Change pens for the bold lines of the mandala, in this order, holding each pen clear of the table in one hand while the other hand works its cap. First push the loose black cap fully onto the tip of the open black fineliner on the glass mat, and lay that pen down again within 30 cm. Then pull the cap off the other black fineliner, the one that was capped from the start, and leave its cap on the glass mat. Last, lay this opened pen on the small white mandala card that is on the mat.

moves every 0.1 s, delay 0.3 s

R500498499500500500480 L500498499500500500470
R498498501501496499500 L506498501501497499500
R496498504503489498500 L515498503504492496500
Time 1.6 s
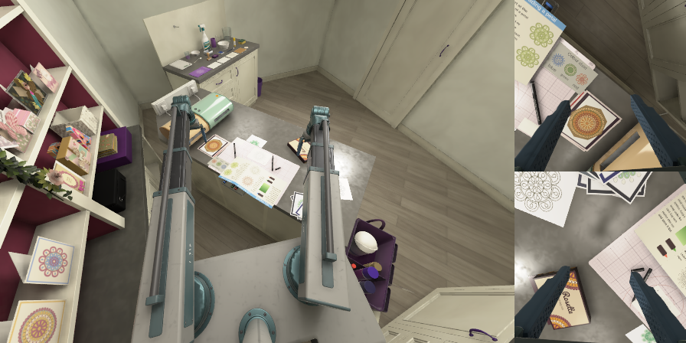C554 R566676406500600500402500479080e561613381 L415676428500600501402500479080e421613403

R493497509507477495500 L530497507507484492500
R490496516511464491500 L545494511509476486500
R487493521513457487500 L556491514510470482500
R486490524513454484500 L560487514509468479500
R485486525513454481500 L561483512506468475500
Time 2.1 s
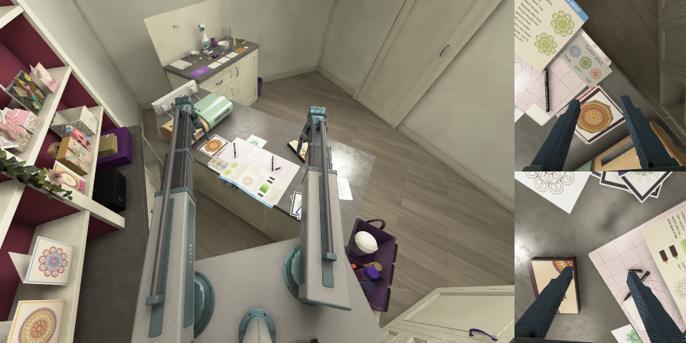C554 R563675410506599510415510449060e556613379 L427675431511599511410514458050e426613400

R483483524513454479500 L560479511504468473500
R480480523512454477500 L557475509502467471500
R478477522511455474500 L555472507499468470500
R475475520511457472500 L552469505497469468500
R473472518511458470500 L549467504495470466500
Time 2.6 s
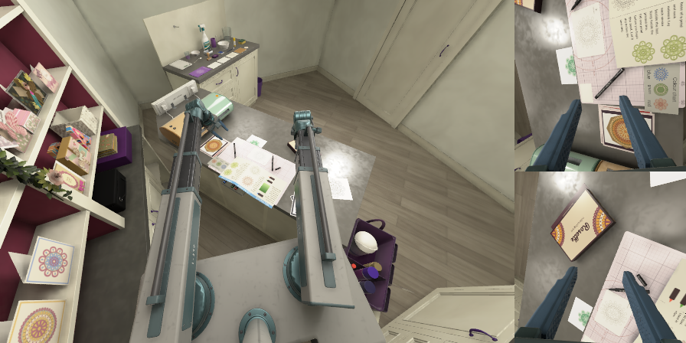C554 R556670423517590540481543412060e545613374 L456668438536587533456547423050e436613393

R470470516511459468500 L545467500491472466500
R468468513511460466500 L540469496489474467500
R467470508510463466500 L534476490486478471500
R466475501508466466500 L529485483483481475500
R471483497505473472500 L523492482484486481500
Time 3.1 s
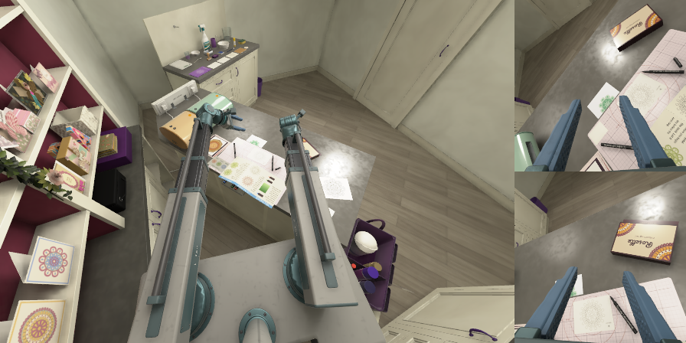C554 R539655434517566573576538448060e531613363 L485651440559560553539536415050e449613381

R480491495502482481500 L514496486488491488500
R489496496500490489500 L508498492493495494500
L503499496
R500498498
hold
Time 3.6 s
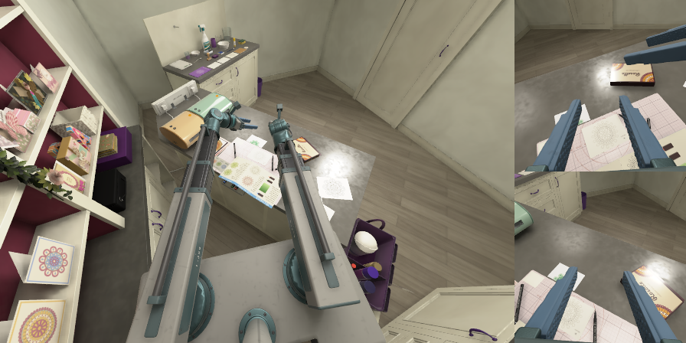C554 R527648434509555583599500489060e524613357 L495647433564555554564501423050e456613374

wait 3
R500498498 L500498498
hold
hold
R500498498500500500500
R500499498 L499499499
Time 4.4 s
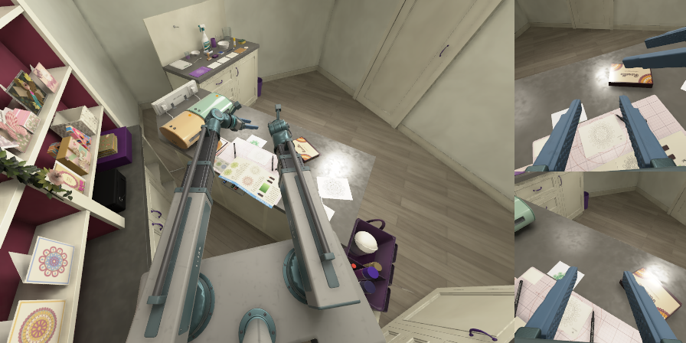C554 R527648433509555583599500489060e524613357 L495647433564555554564500423050e456613374

R500503499e500505500 L499503499e499505501
R500508499e500510501 L500508499500500499500e499510500
R500513499e500516500 L500513499e500516500
R500517499e500519500 L500518498e500519500
R500522499e500521501 L500522498e501521500
R500526498e500522502 L500526499e502522501
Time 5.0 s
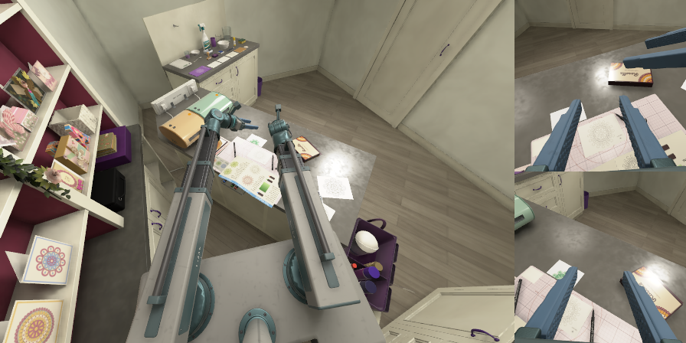C554 R527647433509555583599500489060e524612357 L495647433564555554564500423050e455612374

R500527499e500522503 L500528499e502522502
R499524499e500522502 L500525499e501522501
R500523499e500522501 L500524499e500522500
R500523498e500522500 L499523499e500522500
R500524499e500522501 L500524498e501522500
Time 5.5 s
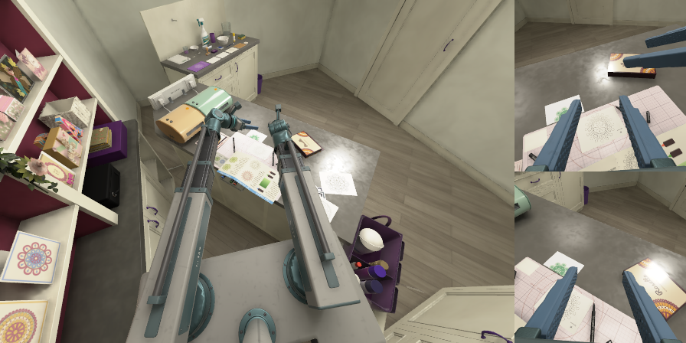C554 R527648433509556582599500489060e525612357 L495648433564556553564500423050e456612374

R499524499e500522501 L500524498e501522500
R500524499e500522501 L500524499e501522501
R500523499e500522500 L500524499e500522501
R500523499e500522500 L500523499e500522501
R500523499e500522500 L500523499e500522501
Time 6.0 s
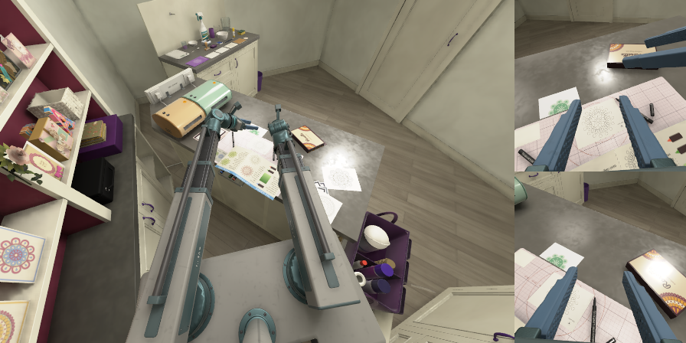C554 R527648433509556582599500489060e524613357 L495648433564556553564500423050e456613374

R500524499e500522501 L499524499e500522501
R500523499e500522500 L499524499e500522501
R500523499e500522500 L500524499e500522501
R500523498e500522500 L500523499e501522501
R500524499e500522500 L500524499e501522501
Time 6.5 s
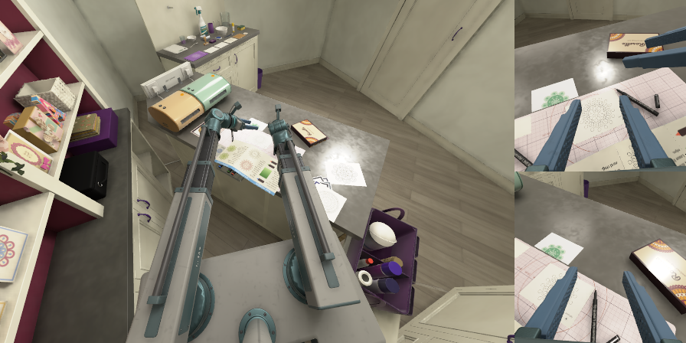C554 R527648433509556582599500489060e525612357 L495648433564556553564500423050e456612374

R500523499e500522501 L500524499e500522501
R500523499e500522500 L500523499e500522500
R500521499e500522500 L500522499e500522500
R500519499e500522499 L500519499e499522499
R499514499e499519498 L500515499e499519499
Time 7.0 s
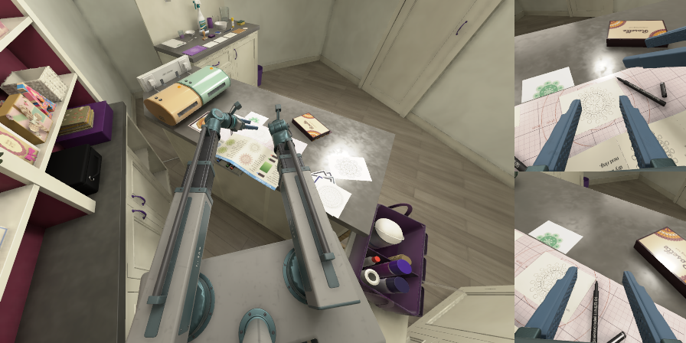C554 R527648433509556582599500489060e525612357 L495648433564556553564500423050e456612374

R499509499e499512499 L500509499e499512499
L500503499
hold
hold
hold
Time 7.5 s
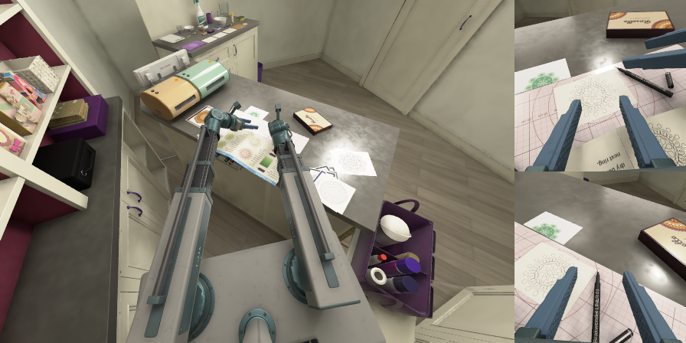C554 R527647433509555583599500489060e524613357 L495647433564554554564500423050e455613374

R500506493496500501460
R499515487491499502500
R498521485487498501500
R498524486485498501500
R499522492486498501500
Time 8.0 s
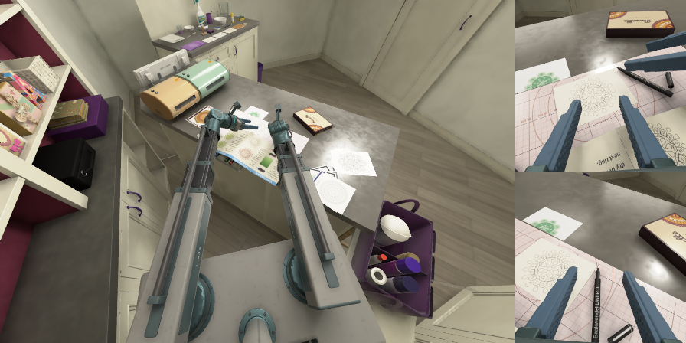C554 R526651431508560580599501489058e525613357 L495647433564555554564500423050e455613374

R500517500488499501500
R501510503492499500500
R500505503496500500500
R500502501498500500500
R500501501498500500500
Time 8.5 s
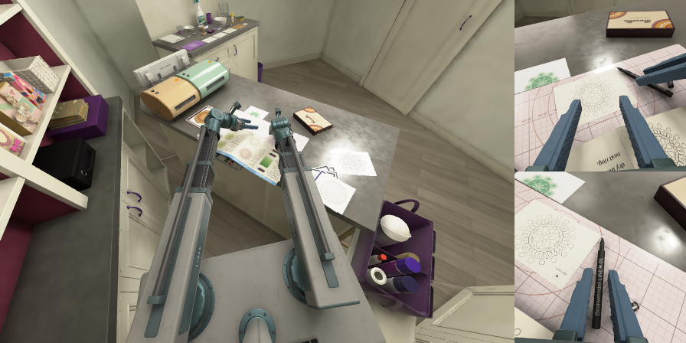C554 R526661428505576564600500492020e526613364 L495647433564555554564500423050e455613374

hold
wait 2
R500498499501500500480
R499498498
R499497498501500500500
hold
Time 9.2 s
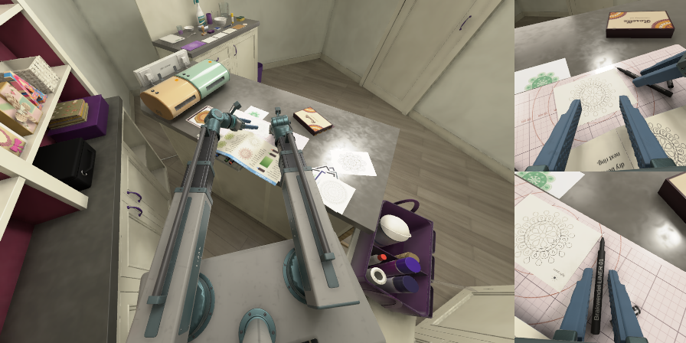C554 R526662429505578562600500492020e526613366 L495647433564555554564500423050e455613374

hold
hold
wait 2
R500493498504501500500 L500499499500500500492
R500485498509501500500
R500476497515501500500
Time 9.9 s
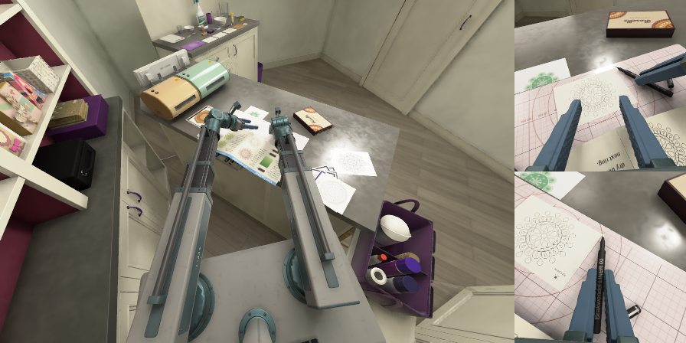C554 R526662429505577563600500492009e526613365 L495647433564555554564500423050e455613374

R500468497519501500500 L501498498
R502461497522500499500 L508498495501501500500
R506459498522501500500 L518498490501503500500
R518472499515506510500 L530498485500505499500
R529489501507511522500 L539498481500506499500
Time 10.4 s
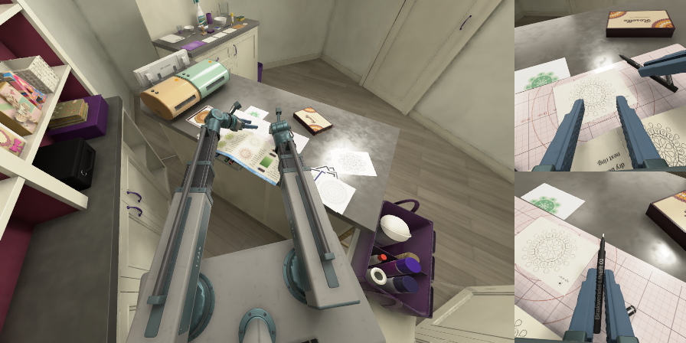C554 R526651428506561579600502491009e526613352 L496647433564555554564500423042e457613373

R535499502502513528500 L545498479500507499500
R535502501500513529500 L547498477501508499500
R534502501500513528500 L543497478501508500500
R533502501499513526500 L538497481501507500500
R530502501499512523500 L532497484500505499500
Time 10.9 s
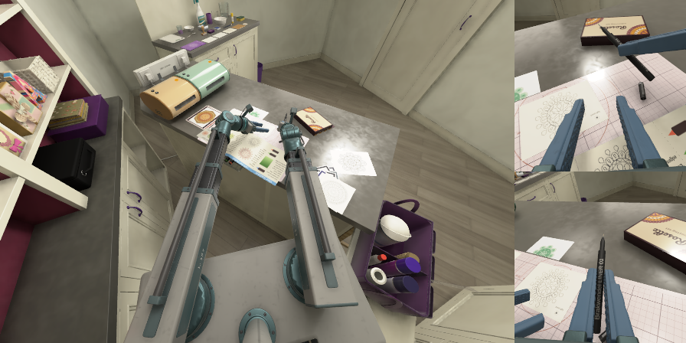C554 R537643428505547588593530479009e535613348 L512647425569554548557500418042e467613370

R527502501499511520500 L525498487500504499500
R522501500499508515500 L514498492500503500500
R516500500499506511500
R509499499500503506500
R502499499500501502500
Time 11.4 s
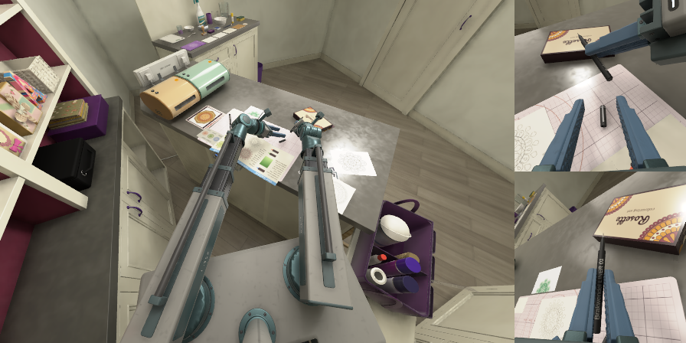C554 R555644430502550587561568459009e551613351 L532647416575553540547500412042e481613366

hold
hold
hold
R500498499
L499502499499500502478
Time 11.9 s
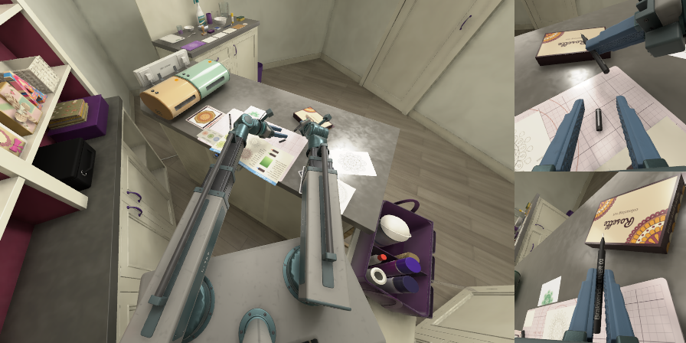C554 R558645430501551586553572457009e553613351 L533647415575553539546500411042e481613366

L498510500497500505500
L498518502495500510500
L499524503494500513500
L500524504493500514500
L503521504493500513500
L505515503495500510500
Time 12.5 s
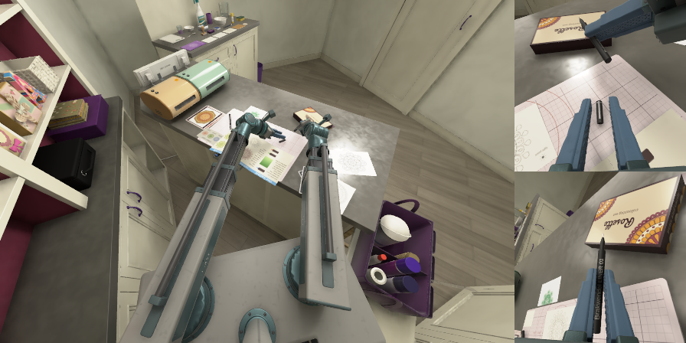C554 R558645430501551586554572457009e553613351 L532654417567565535546500411020e485613370

L504509502497500506500
L502504501498499504500
L502502500
L502501499499500501500
hold
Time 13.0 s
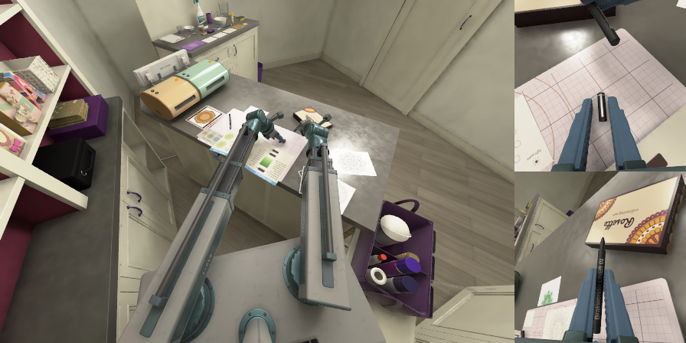C554 R558645430501551586554572457009e553613351 L534661419556577530546500411020e492613375

hold
R500500500 L501499498500501499480
L500498497501501499500
hold
L500497498500500499500
hold
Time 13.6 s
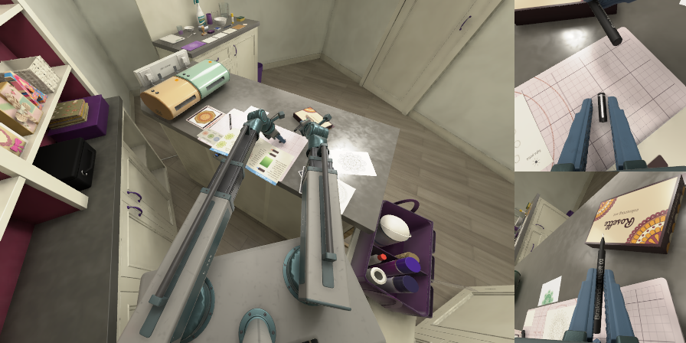C554 R558645430501551586554572457009e553613351 L534662419556577530547500412021e493613375

hold
hold
hold
L499494498502500497500
L499488498504500494500
L498481498506500490500
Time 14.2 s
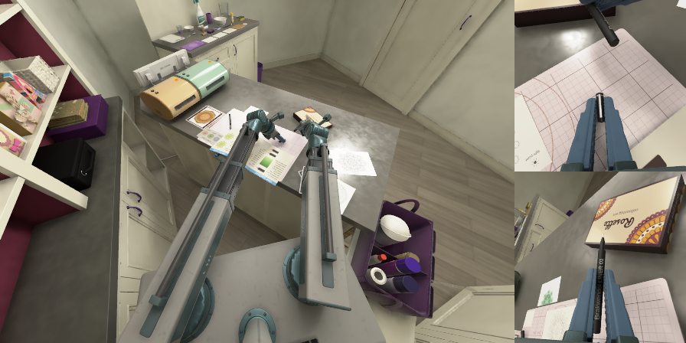C554 R558645430501551586554572457009e553613351 L534661418556577530547500412010e492613375

R498498498 L497476499506500487500
R488498498500498500500 L494472500506499485500
R476499497500496501500 L490470503505498484500
R462499496500494501500 L476477512499494486500
R452498495500492500500 L463487522492492488500
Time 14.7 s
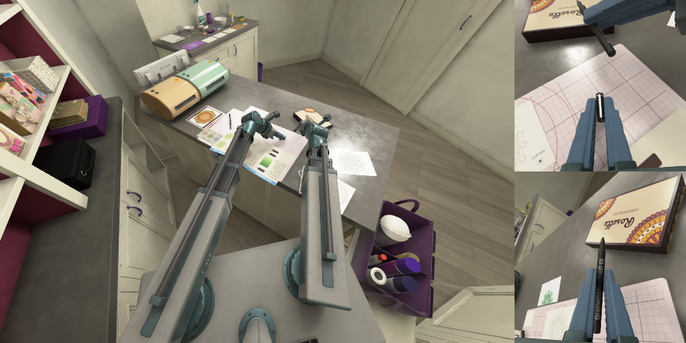C554 R557645430501551586554573457009e552613351 L533653418568564536547500412010e484613371

R445498495500490500500 L456493528487491490500
R442499495500489500500 L455495530486490491500
R442499495500490500500 L456496530485489491500
R444498495500490500500 L457496531484489490500
R451498495500491500500 L462495535482488488500
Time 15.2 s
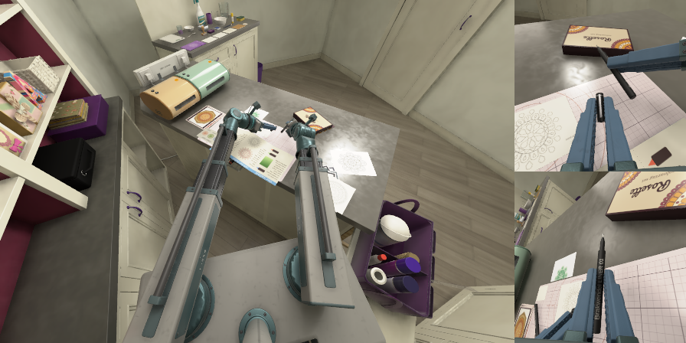C554 R534645428489551585559573464009e539613350 L517646428576552539556479420010e465613380

R458498496500492500500 L472493537479486486500
R466498496500493500500 L496493532479486486500
R473498497500495500500 L518493524480487487500
R486498498 L529494514484490490500
R495498498500499501500 L527496505489493493500
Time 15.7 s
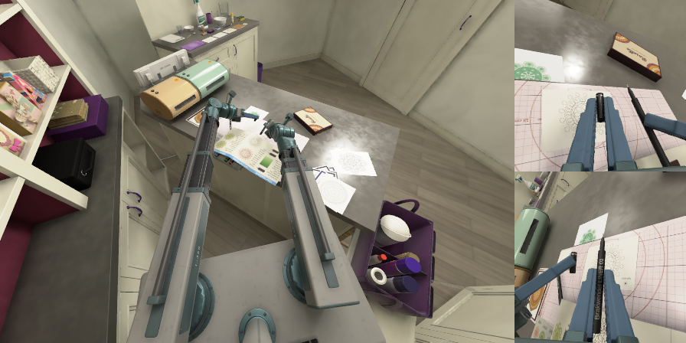C554 R508645426476551583564572474009e526613350 L498643447578548540562442448010e451613398

L520500497494496498500
L511504492497498502500
L504503493
hold
hold
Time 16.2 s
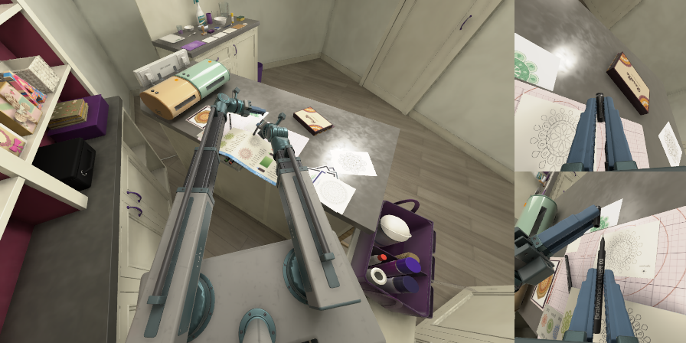C554 R502645426473551582564573476009e523613350 L510643452578547540560425471010e461613401

hold
R500499500 L499498496500501500500
L499499494
R500498501 L499499493
L498499493
R501498501 L497499493
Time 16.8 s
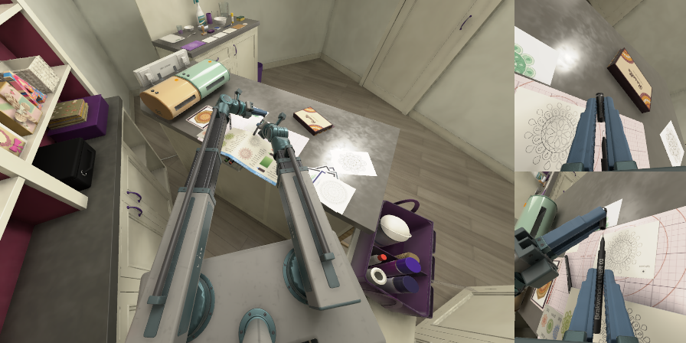C554 R502645426473551582564573476009e524613350 L511644450578549539561426471010e461613400

L497499493
R500499501 L497499492501501500500
R500499501 L497499490
R501498501 L497499490500500500500
R501498501500501500500 L497499491
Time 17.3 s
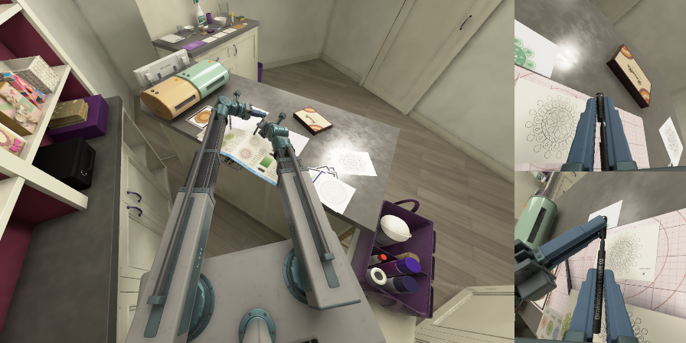C554 R503645427473551582564573476009e524613351 L509644447578549539561426471010e460613396

L497498492
R500498501 L497498492500501501500
L498499492
R502498503 L497499491
L497500490
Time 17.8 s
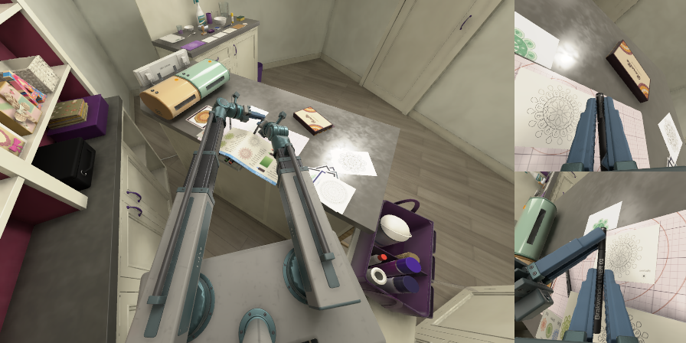C554 R503645427473551582564573476009e524613351 L508644443578549539561426471010e459613393

R503498505 L497500490
L497500490
R503498506501502500500
hold
hold
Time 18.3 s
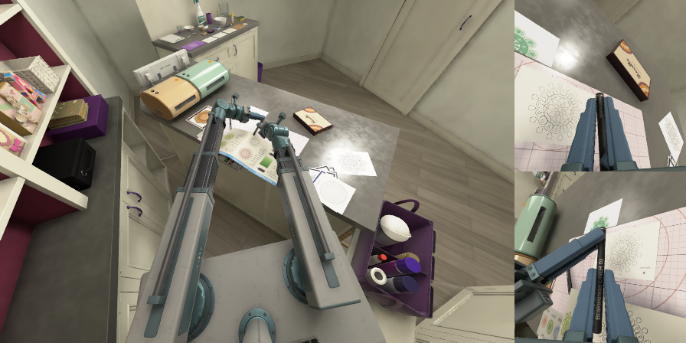C554 R503645427472551581564573476010e524613351 L507644442577549540562427471010e459613391

R503498506 L499500496
R503498505 L501500500
R502498503501501499500 L501500502499501500500
L501499503
hold
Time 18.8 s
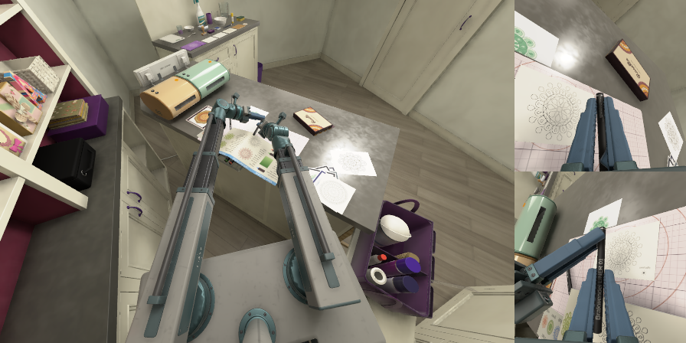C554 R503645427472551581564573476010e524613351 L508644442578549539562427470010e459613392

hold
hold
L499498499500500500516
hold
L499499498
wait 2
L500498499
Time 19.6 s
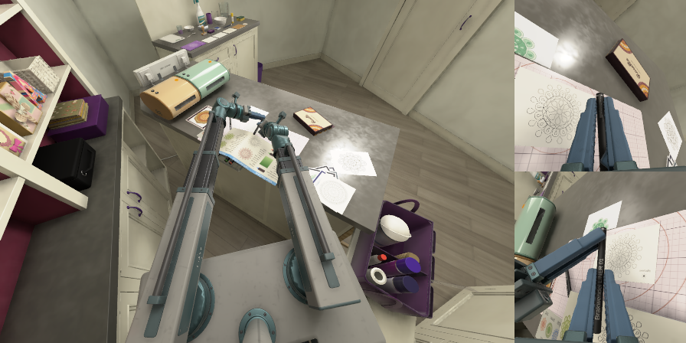C554 R503645428473551582564573476009e524613352 L508644443578550538561427471010e459613393

hold
hold
R505498499503499495500 L494494496501500498500
R512497499505499488500 L487490493502499496500
R518496499507498481500 L478487491503499495500
R522494498508498476500 L470486491503498495500
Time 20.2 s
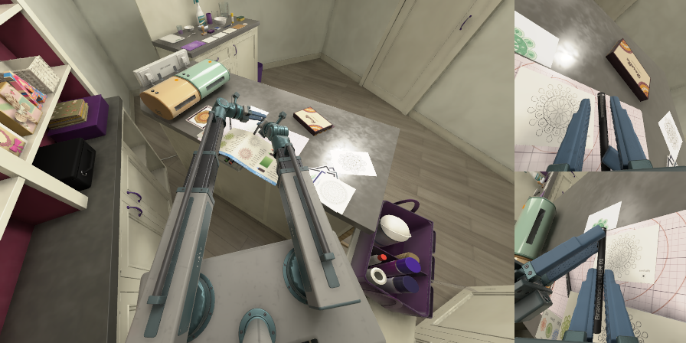C554 R503645428473551582565572476009e524613352 L508644443578549538561426471026e458613393

R525494498507497473500 L461490495502496496500
R525494498506497471500 L454494499501494498500
R525495499504497470500 L451497502500493500500
R524497499502497471500 L450498503500493500500
R521508498495498478500 L450499503500493500500
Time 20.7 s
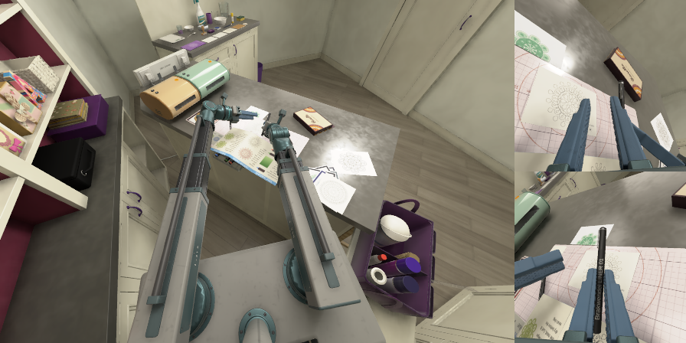C554 R513643427488548587587547486009e525613349 L494639439580542543556423470026e447613387

R516521498487499485500 L451499503500493500500
R508530499482499493500 L451499503500493500500
R502532499481500499500 L452498503500493500500
R500527498483500501500 L454498502500493500500
R500520498486499500500 L458499502500493500500
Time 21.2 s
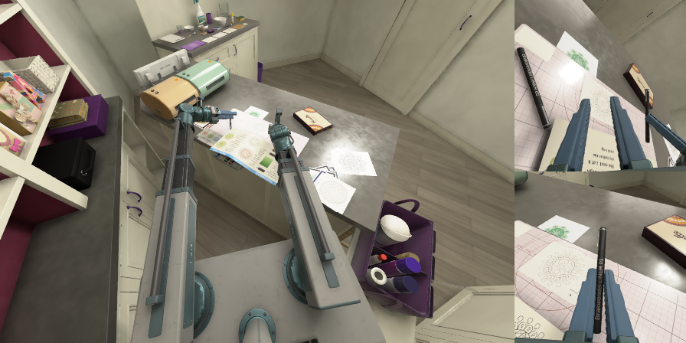C554 R525649427506557582600502491009e525613352 L465639441573541554560423478026e423613383

R500513498490499500500 L464499502500494501500
R500507499494499500500 L469498502500495501500
R501503499496499500500 L474498501500496500500
R501501499 L480498500500497500500
R500500499 L489499500
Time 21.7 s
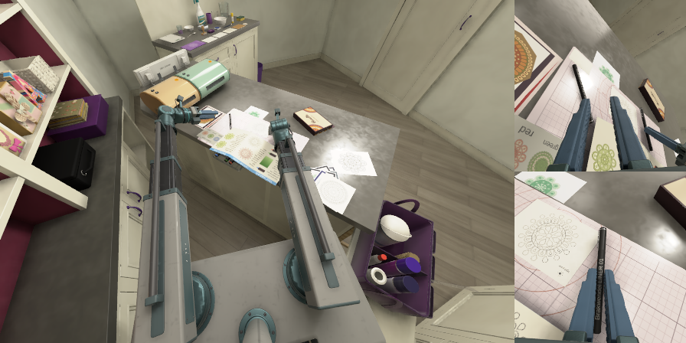C554 R525661427505576565600500492009e525613362 L442639443566541562562423485026e409613380

hold
hold
hold
hold
hold
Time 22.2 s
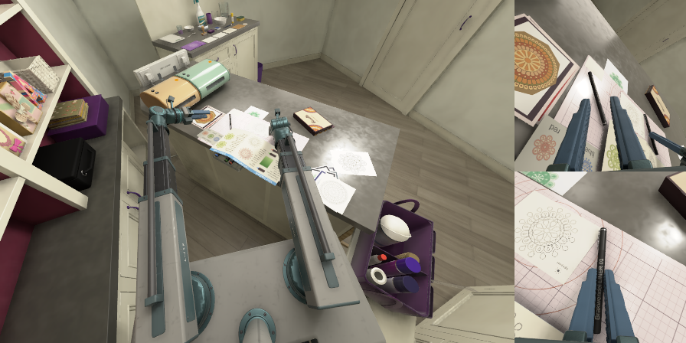C554 R525662427505578563600500493009e526613363 L435639444564542565563423487026e405613380

L501498499
hold
hold
hold
R500498500501500500511
hold
R500498499
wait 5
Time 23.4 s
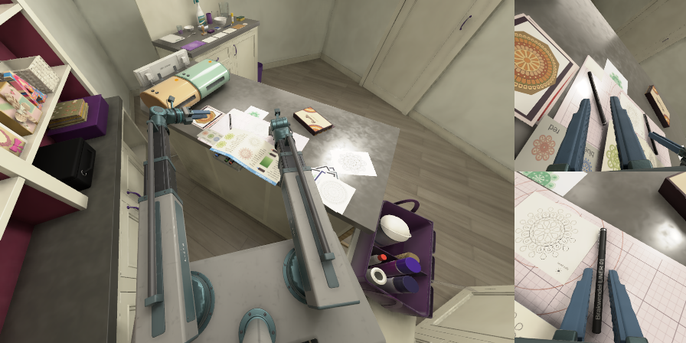C554 R525662427505577563600500493020e526613362 L435639444564542565563423487026e405613380

hold
hold
hold
hold
hold
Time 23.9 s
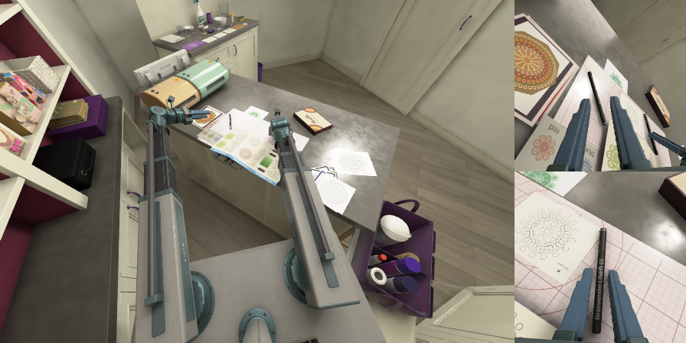C554 R525661427505577563600500493020e526613362 L435639444564542565563423487026e405613380

hold
R500492496505500500514 L499499491
R500485492510501500500 L497500483500501501500
R499475492516501499500 L495500475
R494467498519500498500 L494501473499501501500
R476470510517497497500 L496501475
R457478521512494496500 L496500480499502500500
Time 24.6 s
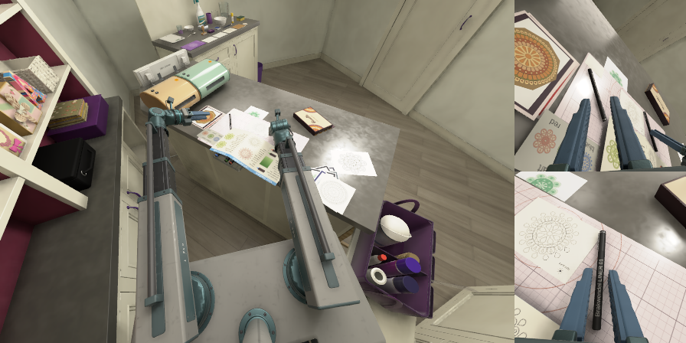C554 R525658425505571570600501492020e525613354 L434640439564542564563424487026e404613374

R446488527506493497500 L497500489
R443494528502494498500 L499499496
R442498527500495499500
R442498527500495500500
R443498527500495501500
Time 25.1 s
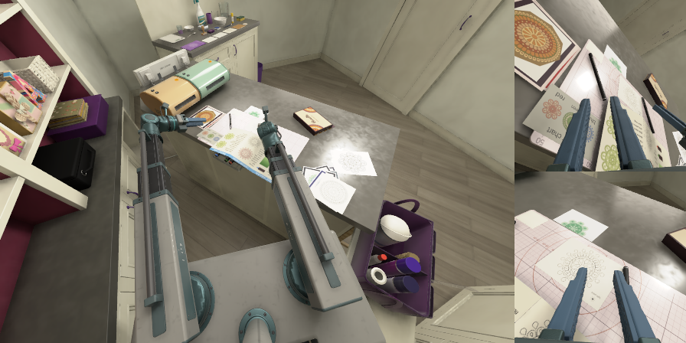C554 R509647432503554584600497498034e514613356 L432640430565543562563424487026e402613368

R444498527500496502500
R448498524500497502500
R453498521500497502500
R462498518500498502500 L501498499
R471498514500499502500
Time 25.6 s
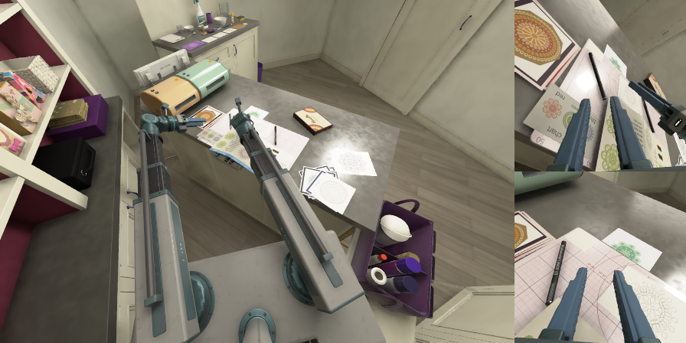C554 R478647448496553584600497507034e491613372 L432640429565543562563424487026e402613367

R483498507
hold
hold
hold
hold
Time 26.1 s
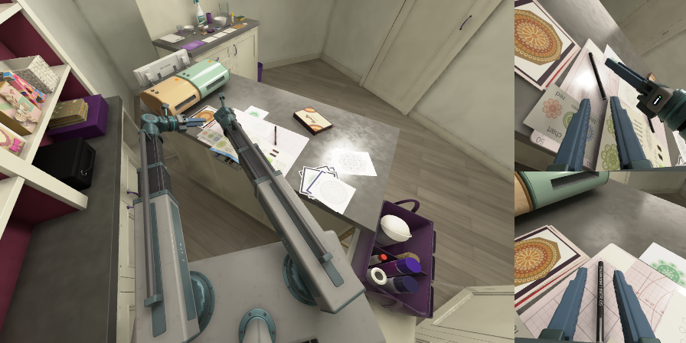C554 R460647457492554584600499509034e476613382 L432640429565543562563424487026e402613367

hold
hold
R502498500
hold
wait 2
R502505498496499500486
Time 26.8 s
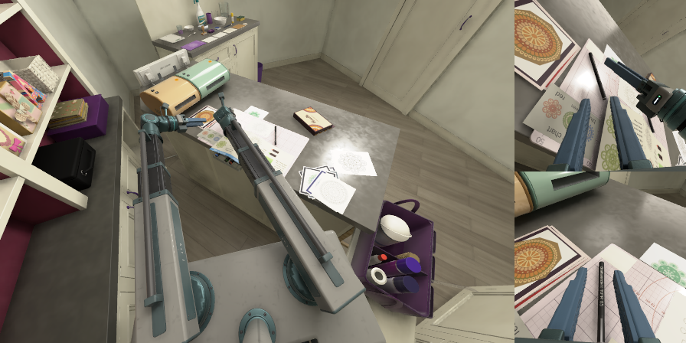C554 R460647457492553584600500509034e477613382 L432640429565543562563424487026e402613367

R503512497492499500500
R504520497488498499500
R503524497484497498500
R502524501484498498500
R501519504486499498500
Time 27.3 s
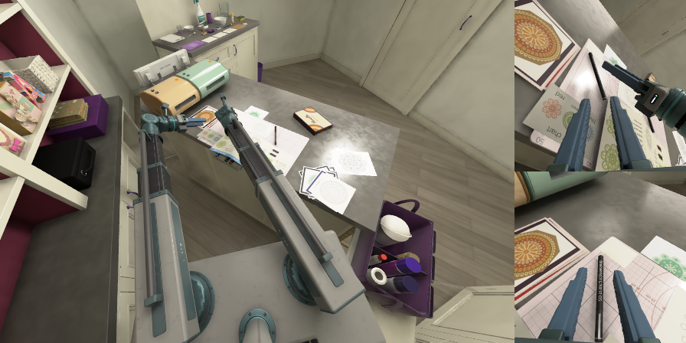C554 R461651456491560580599500511028e477613384 L432640429565543562563424487026e402613367

R500512505491499499500
R500506504494499499500
R500502502
R500500501498500500500
hold
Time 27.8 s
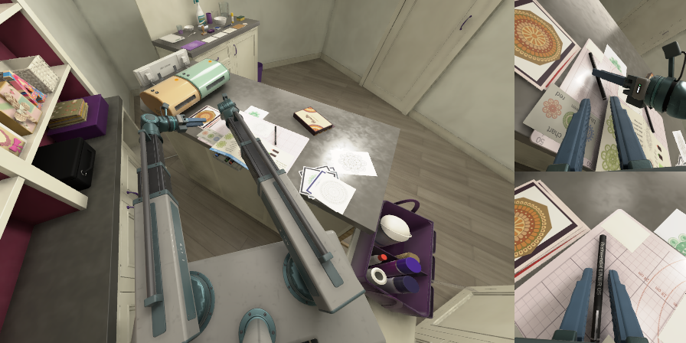C554 R461661458491577563599500514020e477613396 L432640429565543562563424487026e402613367

hold
hold
R500499500500500500480
R501498499501500500500
hold
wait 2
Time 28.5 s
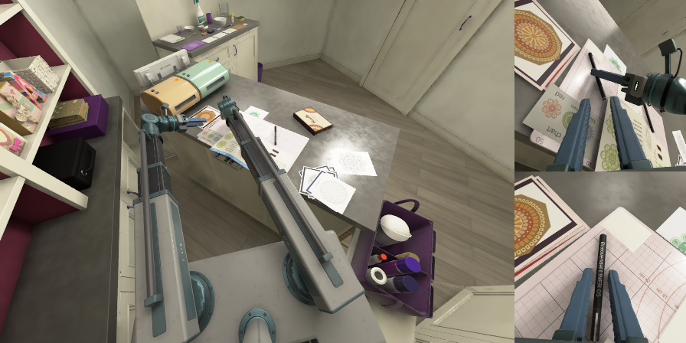C554 R461662458491578562599500514020e477613397 L432640430565543562563424487026e402613368

hold
hold
hold
R499491502504501501500
R499484505509501502500
R500474504515501503500
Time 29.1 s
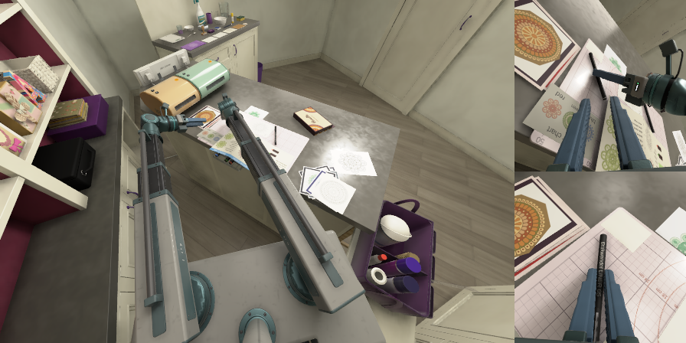C554 R461662458491577563599500514009e478613396 L432640429565543562563424487026e402613367

R501465502519502504500
R500458500523501505500
R500456498522499505500
R499470494513499511500
R498487490502500519500 L502498499
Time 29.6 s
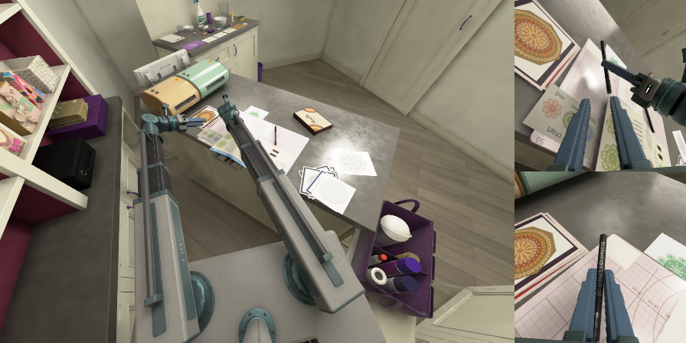C554 R461648460489556582599502512009e479613386 L432640429565543562563424487026e402613367

R498497490495501522500 L510498500500501501500
R498501490493502522500 L519498501500503501500
R498502490492502521500 L526498502500504500500
R498503490491502521500 L530498503500505500500
R498503490490503520500 L529498502500504500500
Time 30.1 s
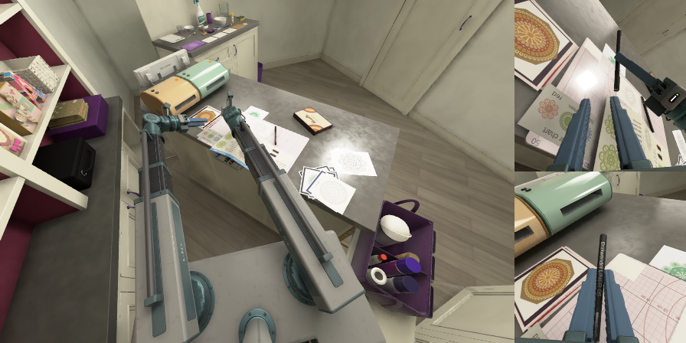C554 R460642456475546585594532511009e486613380 L436641430566544561563424485026e405613368

R498502490490503519500 L523498501500503500500
R498502490490502516500 L513498500500502500500
R499502491491501514500
R499501493492501511500
R499500494494501509500
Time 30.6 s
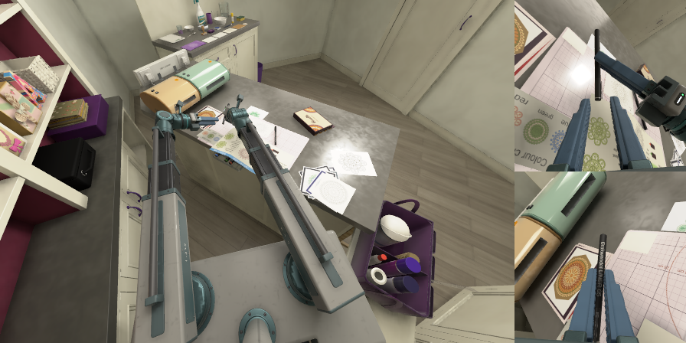C554 R458644451462549578577564498009e492613379 L449640431570543556562424482026e413613372

R499499496
R500499498499500501500
hold
hold
L504501503500500502500
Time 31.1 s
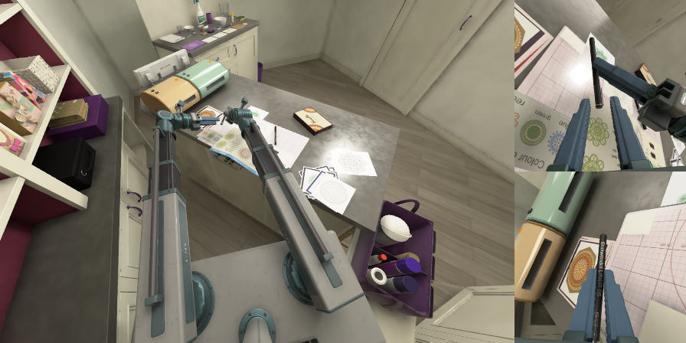C554 R458645449456550575568573491009e494613379 L449640431570543556562424481026e413613372

L508505508499500503500
L510507509498500504500
L510507509497500504500
L509506507498500503500
L507504505498500502500
L504501502499500501500
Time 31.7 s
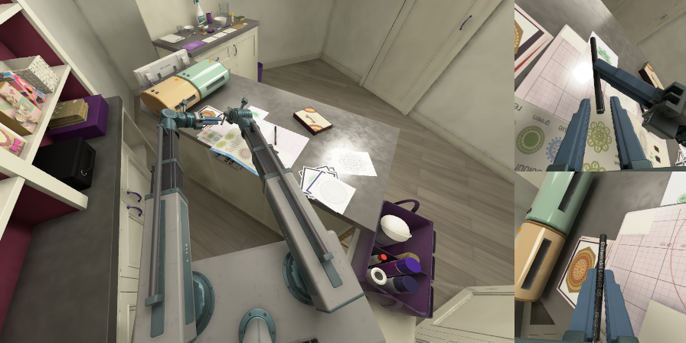C554 R458645449456550575568573490009e494613379 L452643434568548555565426483026e418613376

hold
hold
hold
L500499499500500500474
hold
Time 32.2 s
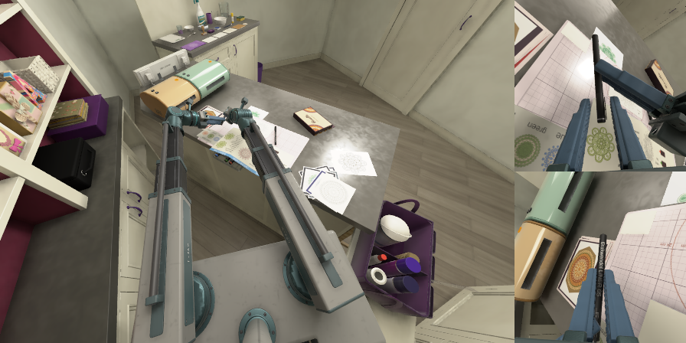C554 R458645449456550575568573490009e494613379 L454645437567551554567428485026e420613378

hold
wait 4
L500499497
L500498495
R501498501 L500498494
L499498493
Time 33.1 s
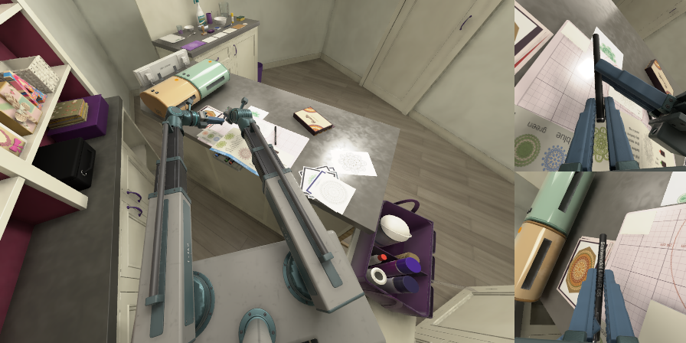C554 R458645449456550575568573491009e494613379 L454645437567551554567428485012e420613378

L499498492
R502497504 L499498490
R500498503 L499498492
R501498501 L499499493
R501498501 L499499491
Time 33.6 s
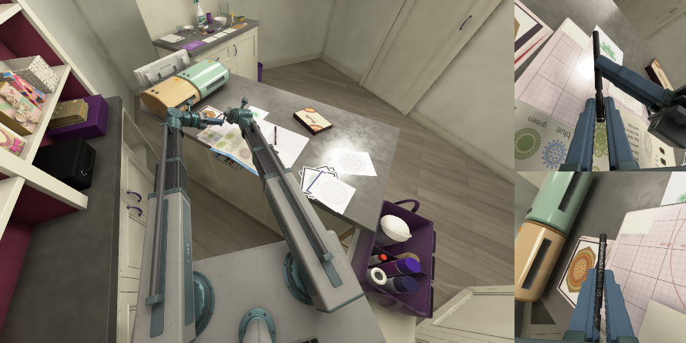C554 R458645449456550574568573491009e494613379 L454645434567551554567428485012e420613377

R501498501500500501500 L498499489
R501498502 L498499489500500500500
L499499490
R501498500 L500499493
L500498497500501500500
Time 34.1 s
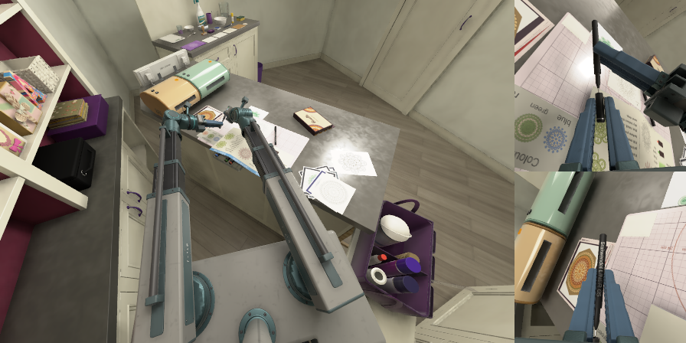C554 R458645450456550574567573490009e494613380 L453645430567551554568428485012e419613372

hold
hold
hold
hold
hold
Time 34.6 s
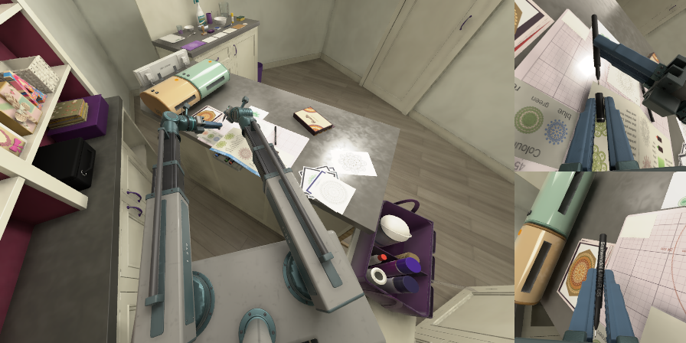C554 R458645451456550574567573490009e495613381 L453645428567551553567428484012e418613370

R499498499
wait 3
R510498498503500496500 L502499504502497502500
R521497497506500491500 L504499511504494504500
R533496496509500486500 L507499518506491506500
R541495495511500482500 L508500524508489509500
R547494494512500477500 L510500528510489513500
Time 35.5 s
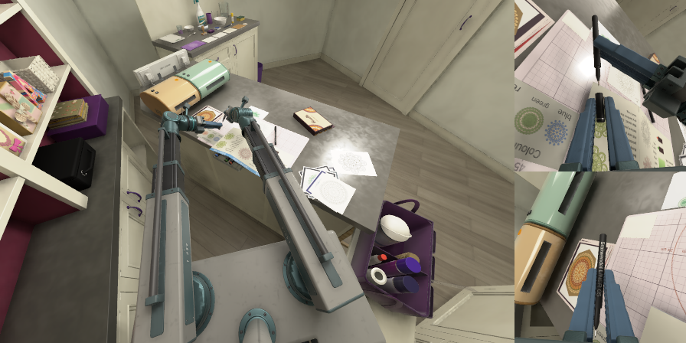C554 R459644451457550575569572492009e495613380 L453645429566551555568429485012e419613370

R550494493512500475500 L510500530511490517500
R548494494510500475500 L509500529511492520500
R544495495508500476500 L508499527510494522500
R538496495506500478500 L507499523509497522500
R533496495504500481500 L506501519506500522500
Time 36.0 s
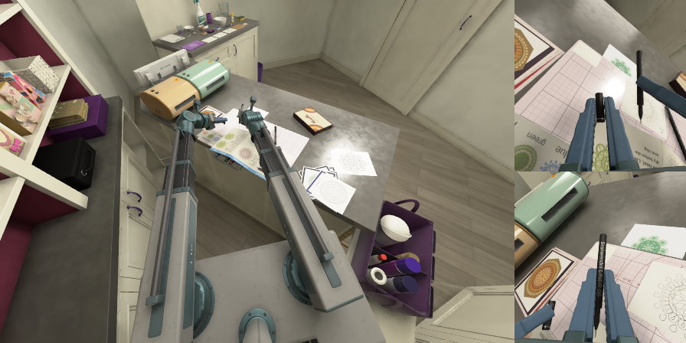C554 R481643448474547584590544503009e505613372 L457646442544553573583446488012e434613372

R528497496503500484500 L505505515503502522500
R522498497502500488500 L504509513499503521500
R512498498501500493500 L503517509492503516500
L501524505487501510500
L500523501485500506500
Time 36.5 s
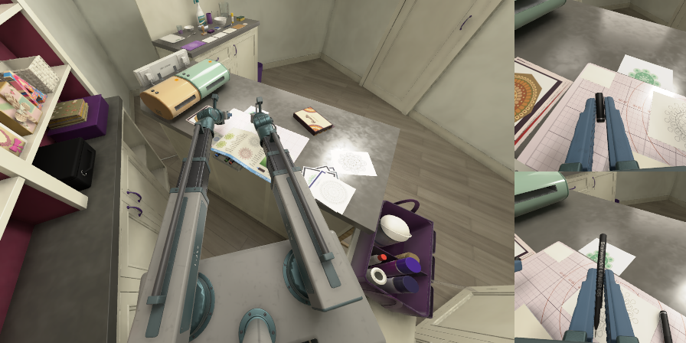C554 R502641446492545589600504507009e513613366 L461648455518556581598489486012e453613380

L500519499487500503500
L500512498491500501500
L500507498494500500500
L500503498497500500500
L499501499498500500500
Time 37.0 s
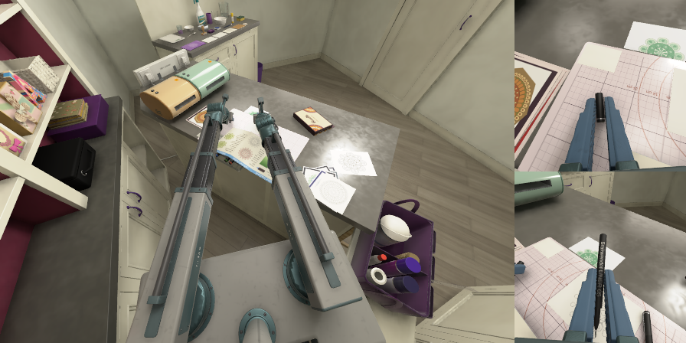C554 R504641446494545589600500507009e514613366 L462659457510573568599501484012e456613389

hold
hold
hold
L500498499500500500510
L500498499500500500509
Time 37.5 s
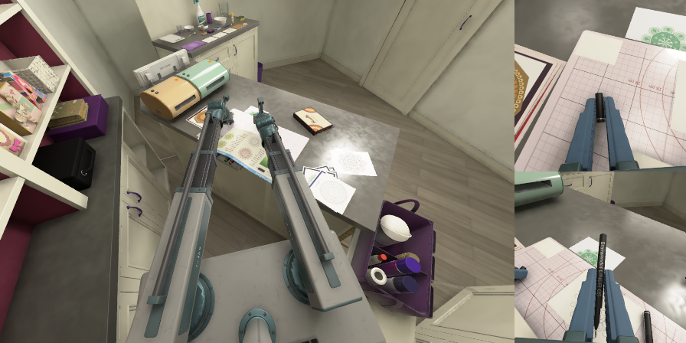C554 R504641446494545589600500507009e514613366 L462661457510577563599500485012e456613392

hold
hold
hold
hold
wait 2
R501506499496501501500 L500495497503500500500
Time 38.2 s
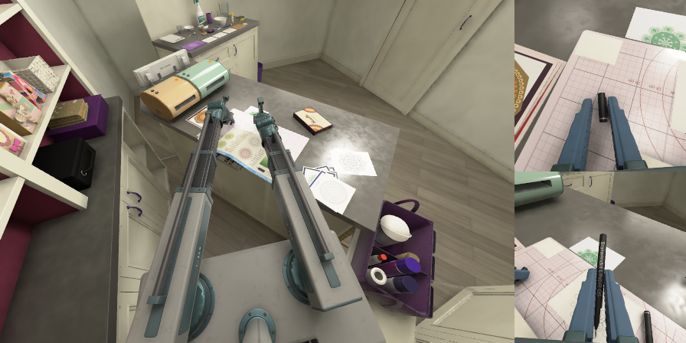C554 R504641446494545589600500507009e514613366 L462661457510577563599500484021e456613392

R501514499492501501500 L500491494505500499500
R500521499488501500500 L499488493507500499500
R500526499485500499500 L499484494509500499500
R500527499484500499500 L500481497511500499500
R500525498484500499500 L500480498511500499500
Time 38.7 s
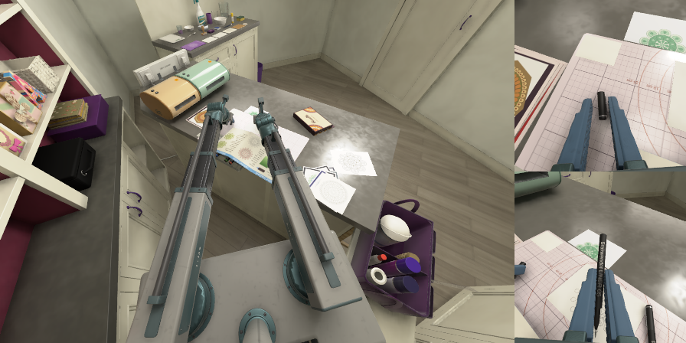C554 R504645446494552585600501506009e514613367 L462660456510574566599500484021e456613390

R500520498487499499500 L500481499511500498500
R500515499490499498500 L500482499510500498500
R500509499493499499500 L500484500508500499500
R499505499496500499500 L500487500506500499500
R500502498497500499500 L500491499504500499500
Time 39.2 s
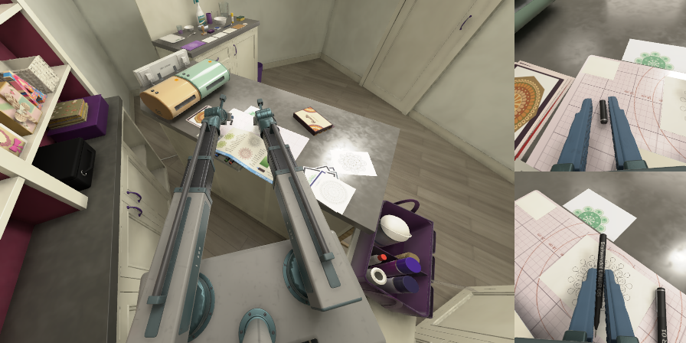C554 R504659446495574567600500506009e513613379 L461650455512559580599501485021e455613379

hold
R500499499
hold
hold
R500498499500500500511
hold
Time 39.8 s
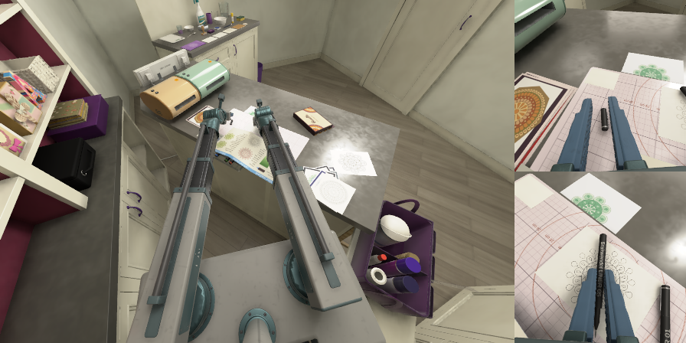C554 R504661445496577564600500507009e512613381 L461647455513554583599500485021e454613377

hold
R500497499501500500500
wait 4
R500494496503500501520
R500488493507500501500
R501481493512500501500
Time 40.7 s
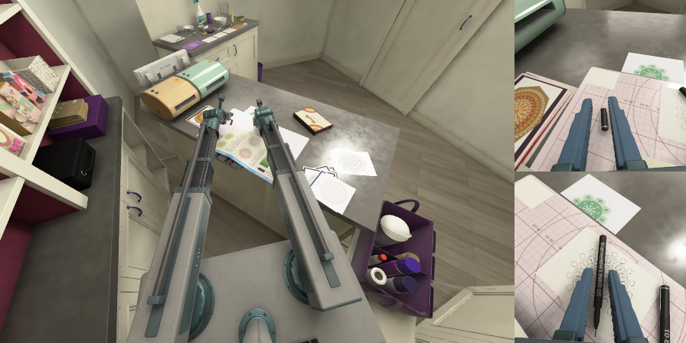C554 R504661445496577564600500507020e512613381 L461647455513554583599500485021e454613377

R501474494515500501500
R501469491517500501500
R500468486517500501500
R501474480514500501500
R502482477509500501500
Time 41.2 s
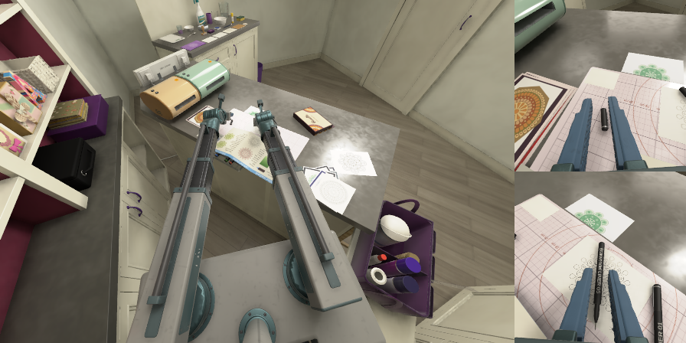C554 R504653443495563577600500507020e513613368 L461647455513554583599500485021e454613377

R501488478506500501500
R501491482504500500500
R501495489
hold
R500498499
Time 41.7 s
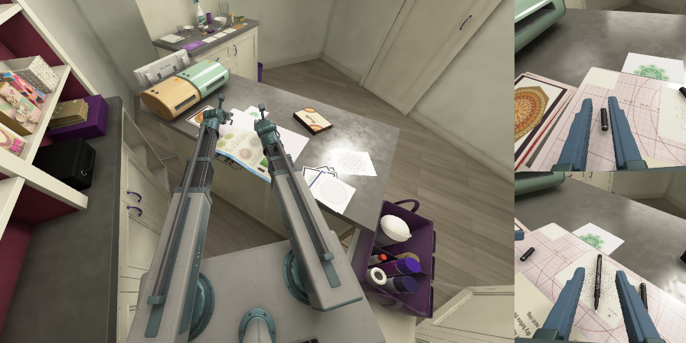C554 R505643433494548587600501507040e515613355 L461647455513554583599500485021e454613377

hold
hold
hold
hold
hold
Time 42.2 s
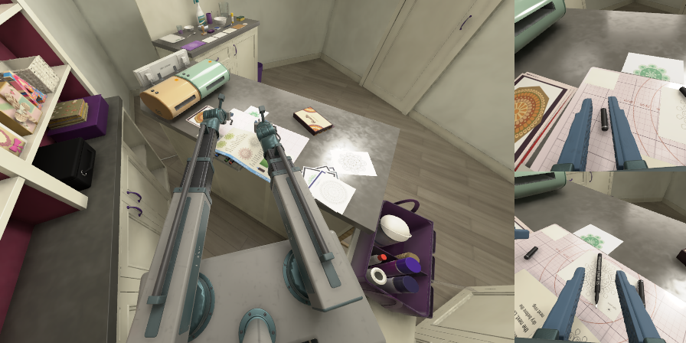C554 R505642431494547588600500507040e515613351 L461647455513554583599500485021e454613377

hold
hold
hold
hold
hold
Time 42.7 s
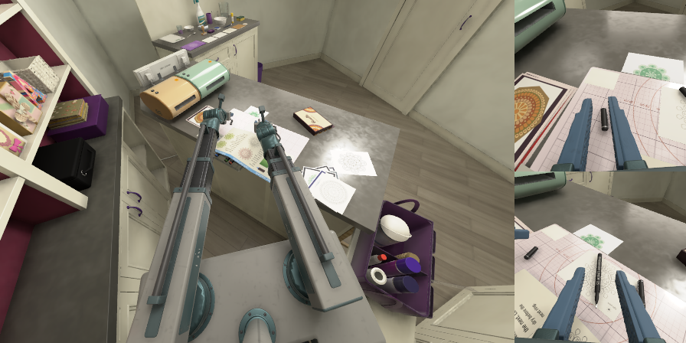C554 R505642431494547588600500507040e515613351 L461647455513554583599500485021e454613377

done
